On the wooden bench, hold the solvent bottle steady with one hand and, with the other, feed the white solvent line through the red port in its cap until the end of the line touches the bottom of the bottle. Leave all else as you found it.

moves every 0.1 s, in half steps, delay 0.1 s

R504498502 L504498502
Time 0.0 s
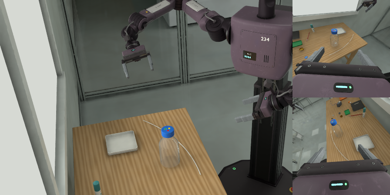C532 R472731666519559422403522493110e527680765 L570730574419545537540497592110e692723577

R506504496502498501500
R512512488505496504484
R525526476510494507500 L503500499
R534540465517490510482
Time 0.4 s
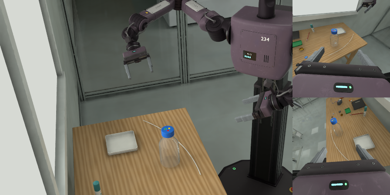C532 R474735663520563425402520491094e525679763 L570730575419546537540497592110e692723577

R544552454523484513500
R551562444526482515483
R554568442527482517500
R554568442529482518483
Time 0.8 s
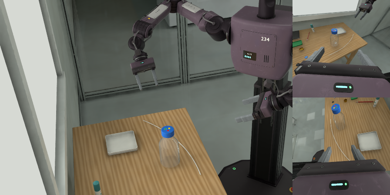C532 R484749651521578441402512481063e515682755 L570731574419546537540497592110e692723577

R552568443529480518500
R551568444527480517483e428642410
R547562452526484515500e444628398
R540554457524484516500e461588400
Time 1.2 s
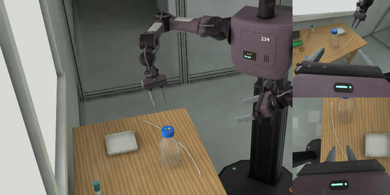C532 R494764639518590461405505469032e501706738 L570731574419546537540497592110e692723577

R536552462522484515500e471544408
R533562469524484516500e475514413
R525568474525484517500e480504413
R519574483524484514500e486504413
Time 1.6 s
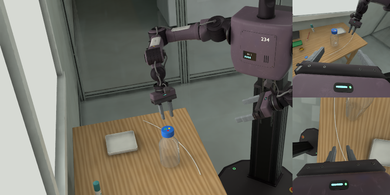C532 R501776632511597477409501459032e496712723 L570730574419545537540497592110e692723577

R514576489523484513497e491502421
R511568492520486514500e496502429
R507556494516490512500e499498437
R506540496512492508500e500496453
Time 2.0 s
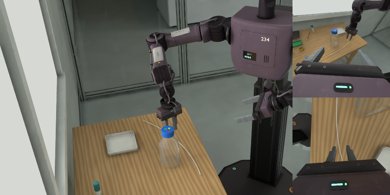C532 R503792629503600495414500449032e494712706 L570730574419545537540497592110e692723577

R505524498506494505500e501498465
R504510502503498504500
R501502503
R501498503500500500500
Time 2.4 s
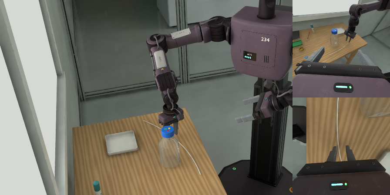C532 R504796629500600500416500446029e494711700 L570730574419545537540497592110e692723577

R502498501
hold
hold
hold
hold
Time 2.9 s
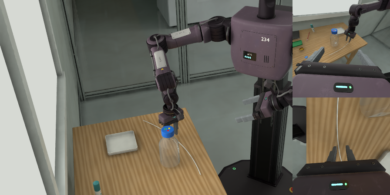C532 R504796629500600500416500446029e494712700 L570730574419545537540497592110e692723577

hold
R501498503
R503498504
hold
R501498503
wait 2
R503500504500500500497
R505504504500500500497
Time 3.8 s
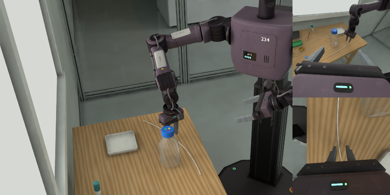C532 R504796629500600500416500446029e494712700 L570730574419545537540497592110e692723577

R506508505e500494491
R506508505e499490493
R506506505500500500495e499492497
R508508506e500496496
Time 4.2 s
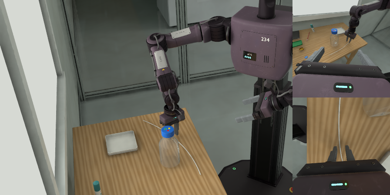C532 R505798630500600500416500446022e494710700 L570730574419545537540497592110e692723577

R506508505e499494497
R506508505e500494491
R504508502e500494491
R502510501e500494491
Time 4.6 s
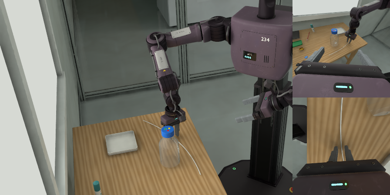C532 R506800630500600500416500446021e494709699 L570730574419545537540497592110e692723577

R501510503
R501510503
R501510503
R502510501
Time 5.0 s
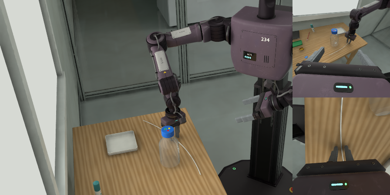C532 R506803631500600500416500446022e494709699 L570730574419545537540497592110e692723577

R501498503
hold
hold
hold
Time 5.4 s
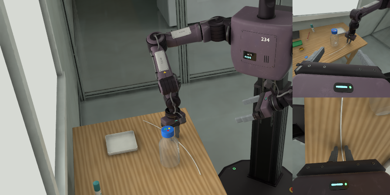C532 R506803631500600500416500446022e494709699 L570731574419545537540497592110e692723577

R502498501
hold
R502500501500502500478
hold
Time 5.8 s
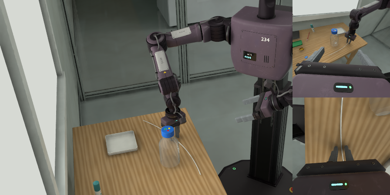C532 R506803631500600500415500447021e494709699 L570730574419545537540497592110e692723577

hold
hold
hold
hold
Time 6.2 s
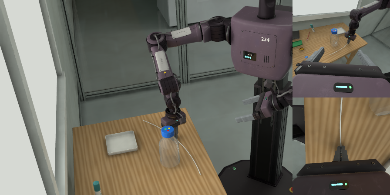C532 R506803630500600500415500447001e494709699 L570730574419545537540497592110e692723577

R501496503
R501490503
R502480501498500499500
R502466501
R500454500496500498500e497474505
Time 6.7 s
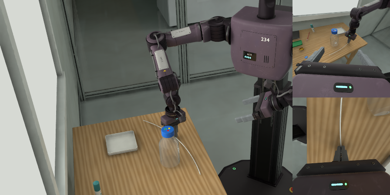C532 R506798630500600500415500447001e494707700 L570730574419545537540497592110e692723577

R502442501495500496500e496456505
R501430498494502495500e497448512 Le495502497
R503418495492502494500e499440520
R502408492489502490500e502438523
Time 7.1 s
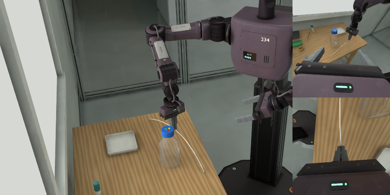C532 R506786630503600495415500448001e493700703 L570730574419545537540497592110e692724577

R501404489485504486500e505448536
R500402487482504482500e506466538
R499402484480506482500e505486540
R497396479476506480500e505490540
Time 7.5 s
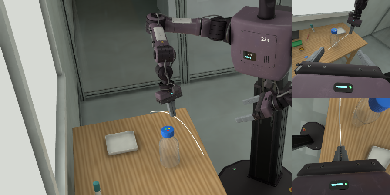C532 R506765627514598483413503450001e494689711 L570730574419545537540497592110e692724577

R498396477475506479500
R500394478475506479500
R499394479475506479500
R497394479475506479500 L499502502
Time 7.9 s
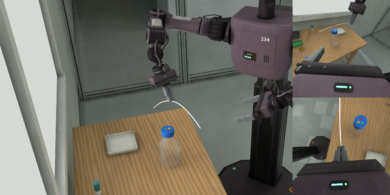C532 R505741622527589464412508453001e496687720 L570730574419545537540497592110e692723577

R498396477475506479500 L492508503
R498398477475506479500 L479518503
R495404473475506477500 L463532502499502502500
R492414470475506477500 L449546505
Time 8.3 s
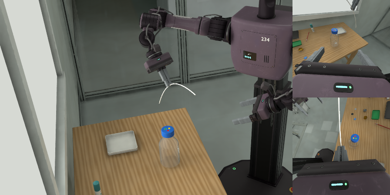C532 R504716616540573444411514456001e497687724 L565735575419545538541498591110e688726576

R490426464473506478500 L436558505499502502500
R488436461473506478500 L429564504499504502500
R485448457473508478500 L427566505
R485458453471508477500 L427566505499502502500
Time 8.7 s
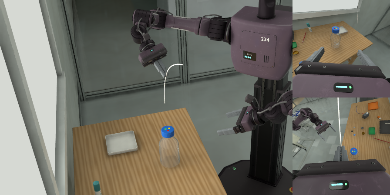C532 R501703608547556431412519456001e497688725 L551747575420544539543498590110e678731575

R484468450471506477500 L429566506498502504500
R483472448471506477500 L429566504498502504500
R481472447471508477500 L429566504
R482472449471508477500 L429562508499502502500
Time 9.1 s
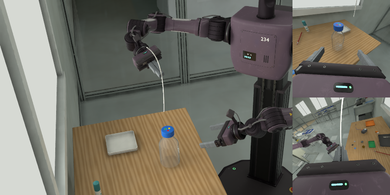C532 R497696596551531420414526456001e496693724 L535762576420543541545499589110e663736575

R484474455475508479500 L431556514
R486476460477506483500 L436550518499500502500
R489480468480504486500 L446542521
R494484475484504488500 L457530520
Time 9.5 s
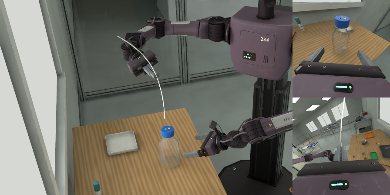C532 R492691586550507413416530455001e494699718 L518776580420543542546500589110e644738579

R497488483489504490500 L473520514
R501492489494502495500 L487510509
L497502507
L501498503
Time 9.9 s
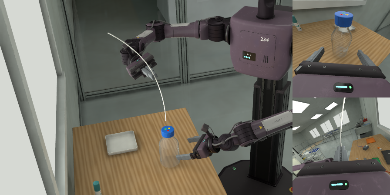C532 R491690583548500412417532454001e494700717 L513779582420543542546500589110e640739580

hold
hold
hold
hold
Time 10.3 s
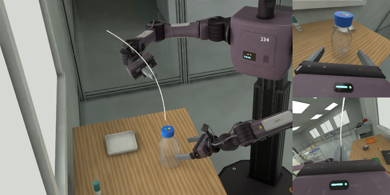C532 R491690583548500412417532454001e494701717 L513779582420543542546500589110e639739580

R504498500 L506498501
L506496501
hold
hold
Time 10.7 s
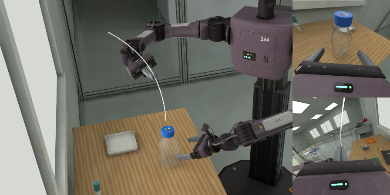C532 R491690583548500412417532454001e494701717 L513779582420543542546500589110e640739580

R504498500
hold
hold
hold
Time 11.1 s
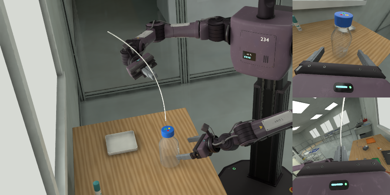C532 R491690583548500412417532454001e494701716 L513779582420543542546500589110e640739580

hold
R505500503 L497500505
R505504503 L489502508
R504508502 L481502513
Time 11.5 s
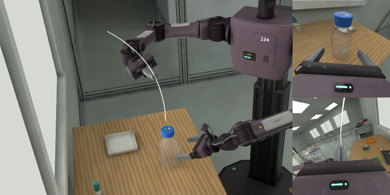C532 R491690583548500412417532454001e494701717 L512779583420543542546500589110e639739580

R504512502 L470504517
R505518503 L460508523
R505520503 L457508526
R507520503 L458506524
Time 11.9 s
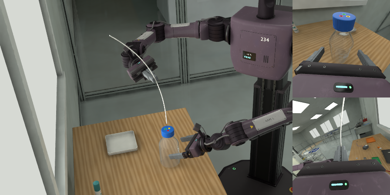C532 R491694583548500412417532454001e494702717 L504781587420543542546500589110e632738583

R508520502e501498498 L462506524500500500467
R508518502 L471504519
R505512503 L479502512
R504510502 L489500508
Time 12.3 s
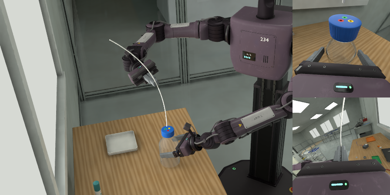C532 R492698583548500412417532454001e494702718 L496782591420543542546500589103e623736587

R504506500 L497500505
hold
hold
hold
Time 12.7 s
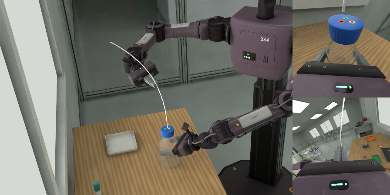C532 R492699583548500412417532454001e494702718 L494783592420543542546500589085e620735588

L504498502499500502490
hold
hold
hold
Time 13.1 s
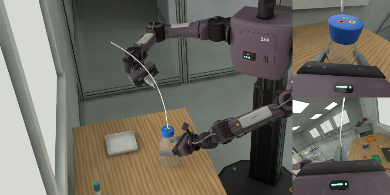C532 R492699583548500412417532454001e494702718 L494783592420543542546500589085e620735588

hold
hold
hold
hold
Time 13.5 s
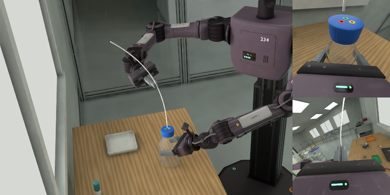C532 R492699583548500412417532454001e494702718 L494783592420543542546500589085e620735588

hold
R504500500
R504504500
R504506500
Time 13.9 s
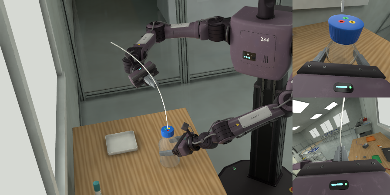C532 R492700583548500412417532454001e494702718 L494783592420543542546500589085e620735588

R504504500
R505504498
R505504498
R504502500
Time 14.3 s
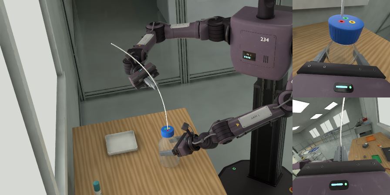C532 R492701583548500412417532454001e494703718 L494783592420543542546500589085e620735588

hold
hold
hold
R504498502
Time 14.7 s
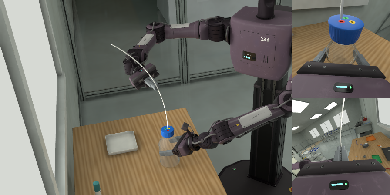C532 R492701583548500412417532454001e494703718 L494783592420543542546500589085e620735588

hold
R503498504
hold
R503500504
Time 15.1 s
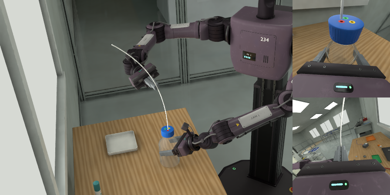C532 R492701583548500412417532454001e494703718 L494783592420543542546500589085e620735588

hold
hold
hold
hold
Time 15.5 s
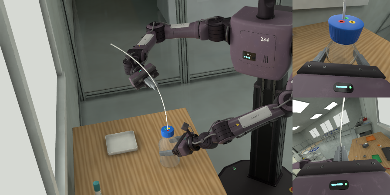C532 R492702583548500412417532454001e494703718 L494783592420543542546500589085e620735588

hold
hold
hold
hold
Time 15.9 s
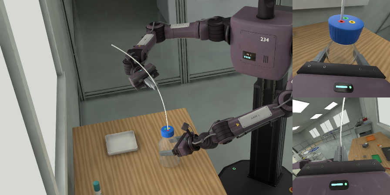C532 R492702583548500412417532454001e494703718 L494783592420543542546500589085e620735588

hold
hold
hold
hold
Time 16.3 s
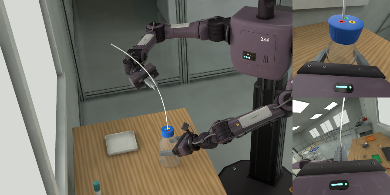C532 R492702583548500412417532454001e494703718 L494783592420543542546500589085e620735588

hold
hold
R504496500
R505496498
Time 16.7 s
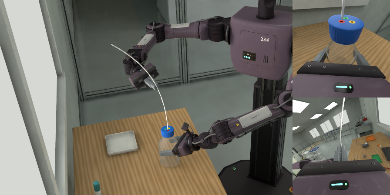C532 R492702583548500412417532454001e494703718 L494783592420543542546500589085e620735588

hold
hold
R503498499
hold
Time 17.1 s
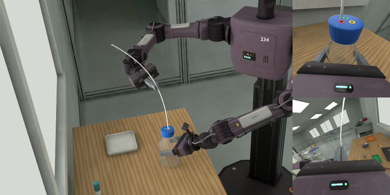C532 R492701583548500412417532454001e494703718 L494783592420543542546500589085e620735588

hold
hold
hold
hold
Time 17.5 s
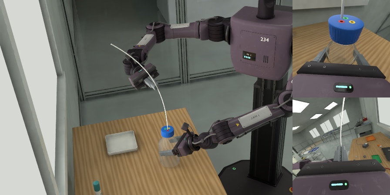C532 R492701583548500412417532454001e494703718 L494783592420543542546500589085e620735588

hold
hold
hold
hold
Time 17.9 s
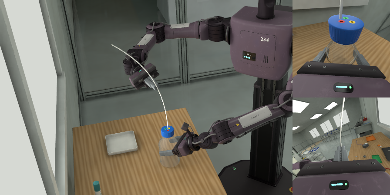C532 R492701583548500412417532454001e494703718 L494783592420543542546500589085e620735588

R504498502
hold
hold
R503498504
hold
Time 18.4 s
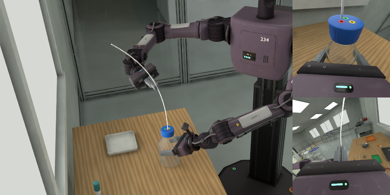C532 R492701583548500412417532454001e494703718 L494783592420543542546500589085e620735588

R503498504
hold
hold
R504498502
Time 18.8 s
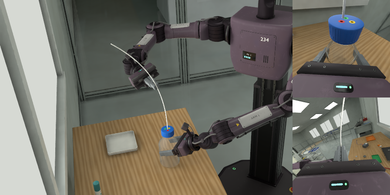C532 R492701583548500412417532454001e494703718 L494783592420543542546500589085e620735588

hold
hold
hold
hold
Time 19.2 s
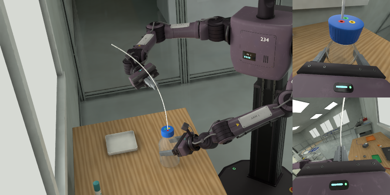C532 R492701583548500412417532454001e494703718 L494783592420543542546500589085e620735588

R504500502
R504504502
R504508502
R504508500
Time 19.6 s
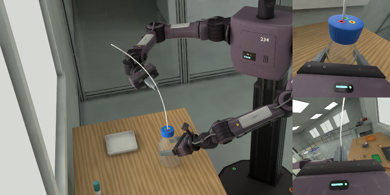C532 R492702584548500412417532454001e494703718 L494783592420543542546500589085e620735588

R504506500
R502504501
R502502501
hold
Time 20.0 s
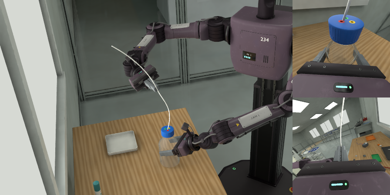C532 R492704584548500412417532454001e494703718 L494783592420543542546500589085e620735588

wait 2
R504496502
R504492502
R504490500
R504490500
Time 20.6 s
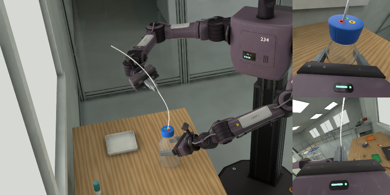C532 R492703584548500412417532454001e494703718 L494783592420543542546500589085e620735588

R504490502
R504490502
hold
hold
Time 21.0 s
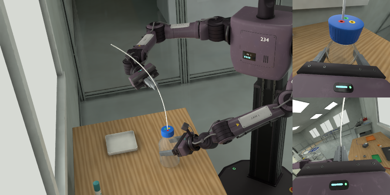C532 R492701584548500412417532454001e494703718 L494783592420543542546500589085e620735588

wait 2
R504498500
R503500499
R503504499
R504506500
R504506500
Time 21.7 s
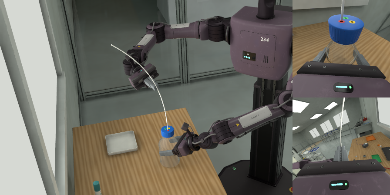C532 R492702583548500412417532454001e494703718 L494783592420543542546500589085e620735588

R504506500
R504504500
R504502502
hold
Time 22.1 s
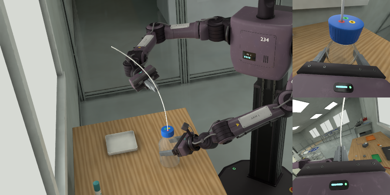C532 R492704583548500412417532454001e494703718 L494783592420543542546500589085e620735588

hold
hold
R504502500
R506508501499500502500
R507514503498500504500
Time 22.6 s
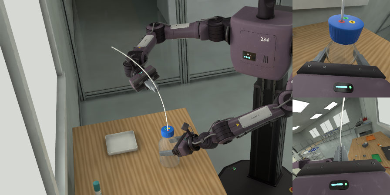C532 R492704583548500412417532454001e494704718 L494783592420543542546500589085e620735588

R509520504498500504500
R511528505498500504500
R513534506497500505500
R513538506497500505500
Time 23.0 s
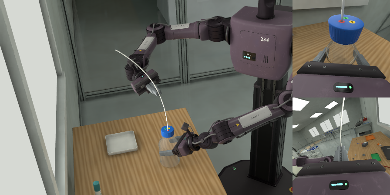C532 R494710584548500412416529454001e495705719 L494783592420543542546500589085e620735588

R513540506497500505500
R513544506495500506500
R511546505495500506500
R511546505497500507500
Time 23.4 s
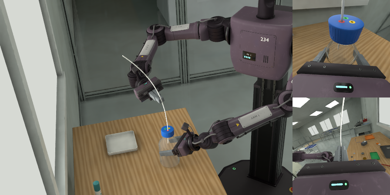C532 R496720585548499412415523453001e495707720 L494783592420543542546500589085e620735588

R511546505496500509500
R512548503496500509500
R512546503497500507500
R509544504497500507500
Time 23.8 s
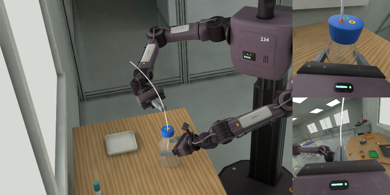C532 R497731586548500412414517452001e495710720 L494783592420543542546500589085e620735588

R507542503497500507500
R507538503497500505500
R507532503497500505500
R505530503497500505500
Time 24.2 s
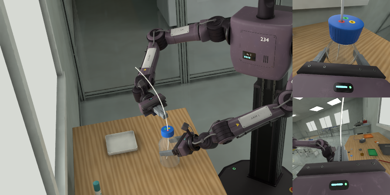C532 R498740586548500412413512452001e495712719 L494783592420543542546500589085e620735588

R504526502497500505500
R504522502498500504500
R506516501498500504500
R504512500
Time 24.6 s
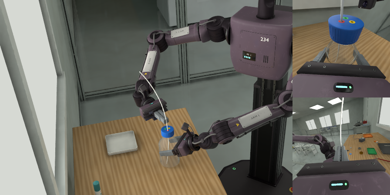C532 R498746587548500412413508452001e496715717 L494783592420543542546500589085e620735588

R504508502
R504504502
hold
hold
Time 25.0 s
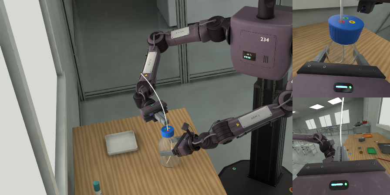C532 R499747587548500412413507452001e496715717 L494783592420542542546500589085e620735588

hold
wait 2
R502498501500500500540
R502498501500500500540
R504498500499500502540
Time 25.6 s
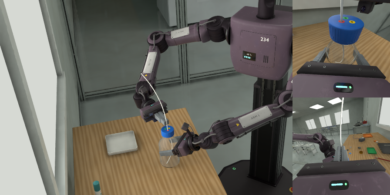C532 R498747587548500412413507452001e496715717 L494783592420542542546500589085e620735588

R504498500499500502540
hold
hold
hold
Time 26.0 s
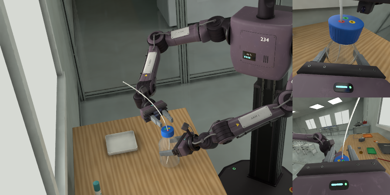C532 R499747587548500412413507452041e496715717 L494783592420543542546500589085e620735588

hold
hold
hold
R498496508500500500504 L504498502500500500525
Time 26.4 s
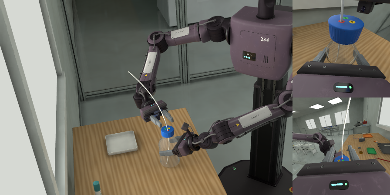C532 R499747587548500412413506452044e496715717 L494783592420543542546500589085e620735588

R491494523
R484490539500500500510
R475484552
R471482561500500500509 L507496499
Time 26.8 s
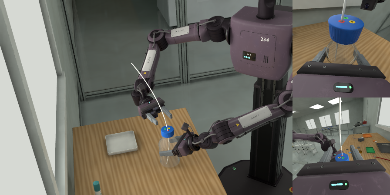C532 R495746593548500412412507452058e496714720 L494783592420543542546500589094e620735588

R471482561 L515494496
R476484551 L529490490
R485490535 L544484481
R495494520 L558482470e547512480
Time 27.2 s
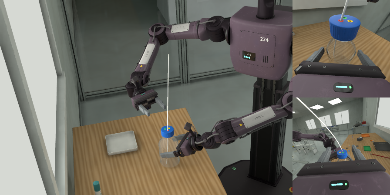C532 R488743606548500412412507452067e498710730 L500781589420543542546500589110e626736585

R498496508 L566478467
R502496501500500500503 L568478468
L563478470
L553484477
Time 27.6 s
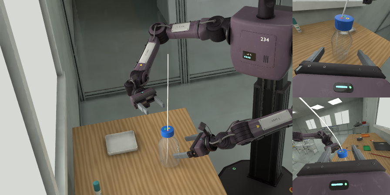C532 R488742606548500412412507452068e498709731 L514777582420543542546500589110e640739580

L539486483
L522492491
L510496498
hold
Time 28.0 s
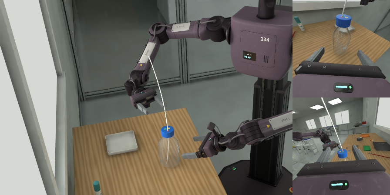C532 R488742606548500412412507452070e498710731 L519775579420543542546500589110e645738579

R504498502
hold
hold
hold
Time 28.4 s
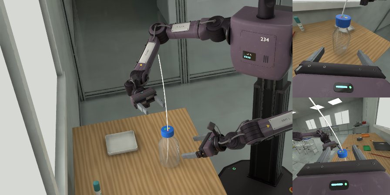C532 R488742606548500412412507452070e498709731 L519775579420543542546500589110e645738579

hold
hold
hold
hold
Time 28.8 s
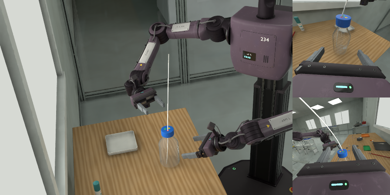C532 R488742606548500412412507452070e498709731 L519775579420543542546500589110e645738579

hold
hold
hold
hold
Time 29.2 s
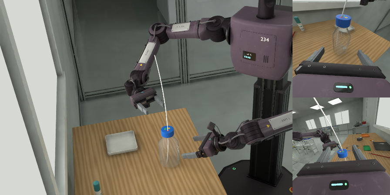C532 R488742606548500412412507452070e498709731 L519775579420543542546500589110e645738579

hold
hold
hold
hold
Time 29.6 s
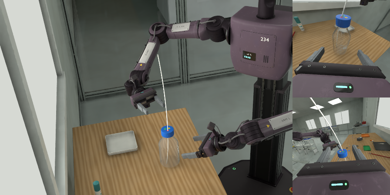C532 R488742606548500412412507452070e498709731 L519775579420543542546500589110e645738579

hold
hold
hold
hold
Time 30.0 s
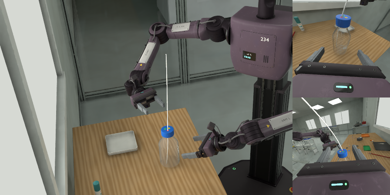C532 R488742606548500412412507452070e498709731 L519775579420543542546500589110e645738579

hold
hold
hold
hold
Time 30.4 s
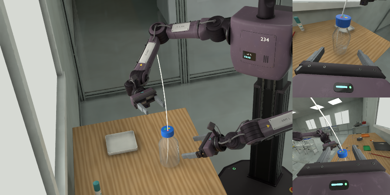C532 R488742606548500412412507452070e498709731 L519775579420543542546500589110e645738579

hold
hold
hold
hold
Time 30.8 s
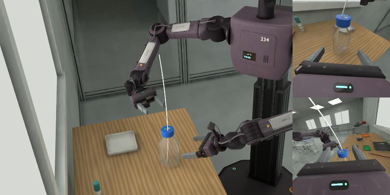C532 R488742606548500412412507452070e498709731 L519775579420543542546500589110e645738579

hold
hold
hold
hold
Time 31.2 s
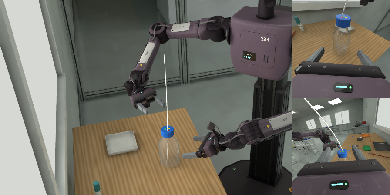C532 R488742606548500412412507452070e498709731 L519775579420543542546500589110e645738579

hold
hold
hold
hold
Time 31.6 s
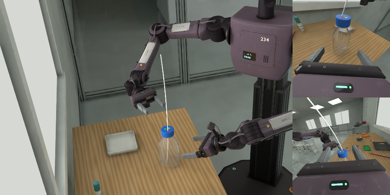C532 R488742606548500412412507452070e498709731 L519775579420543542546500589110e645738579

hold
hold
hold
hold
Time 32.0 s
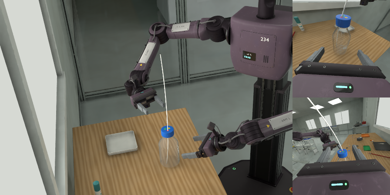C532 R488742606548500412412507452070e498709731 L519775579420543542546500589110e645738579

hold
hold
hold
hold
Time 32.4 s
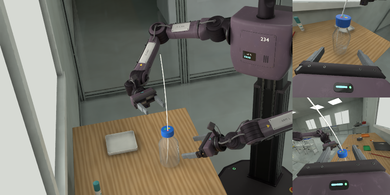C532 R488742606548500412412507452070e498709731 L519775579420543542546500589110e645738579

done
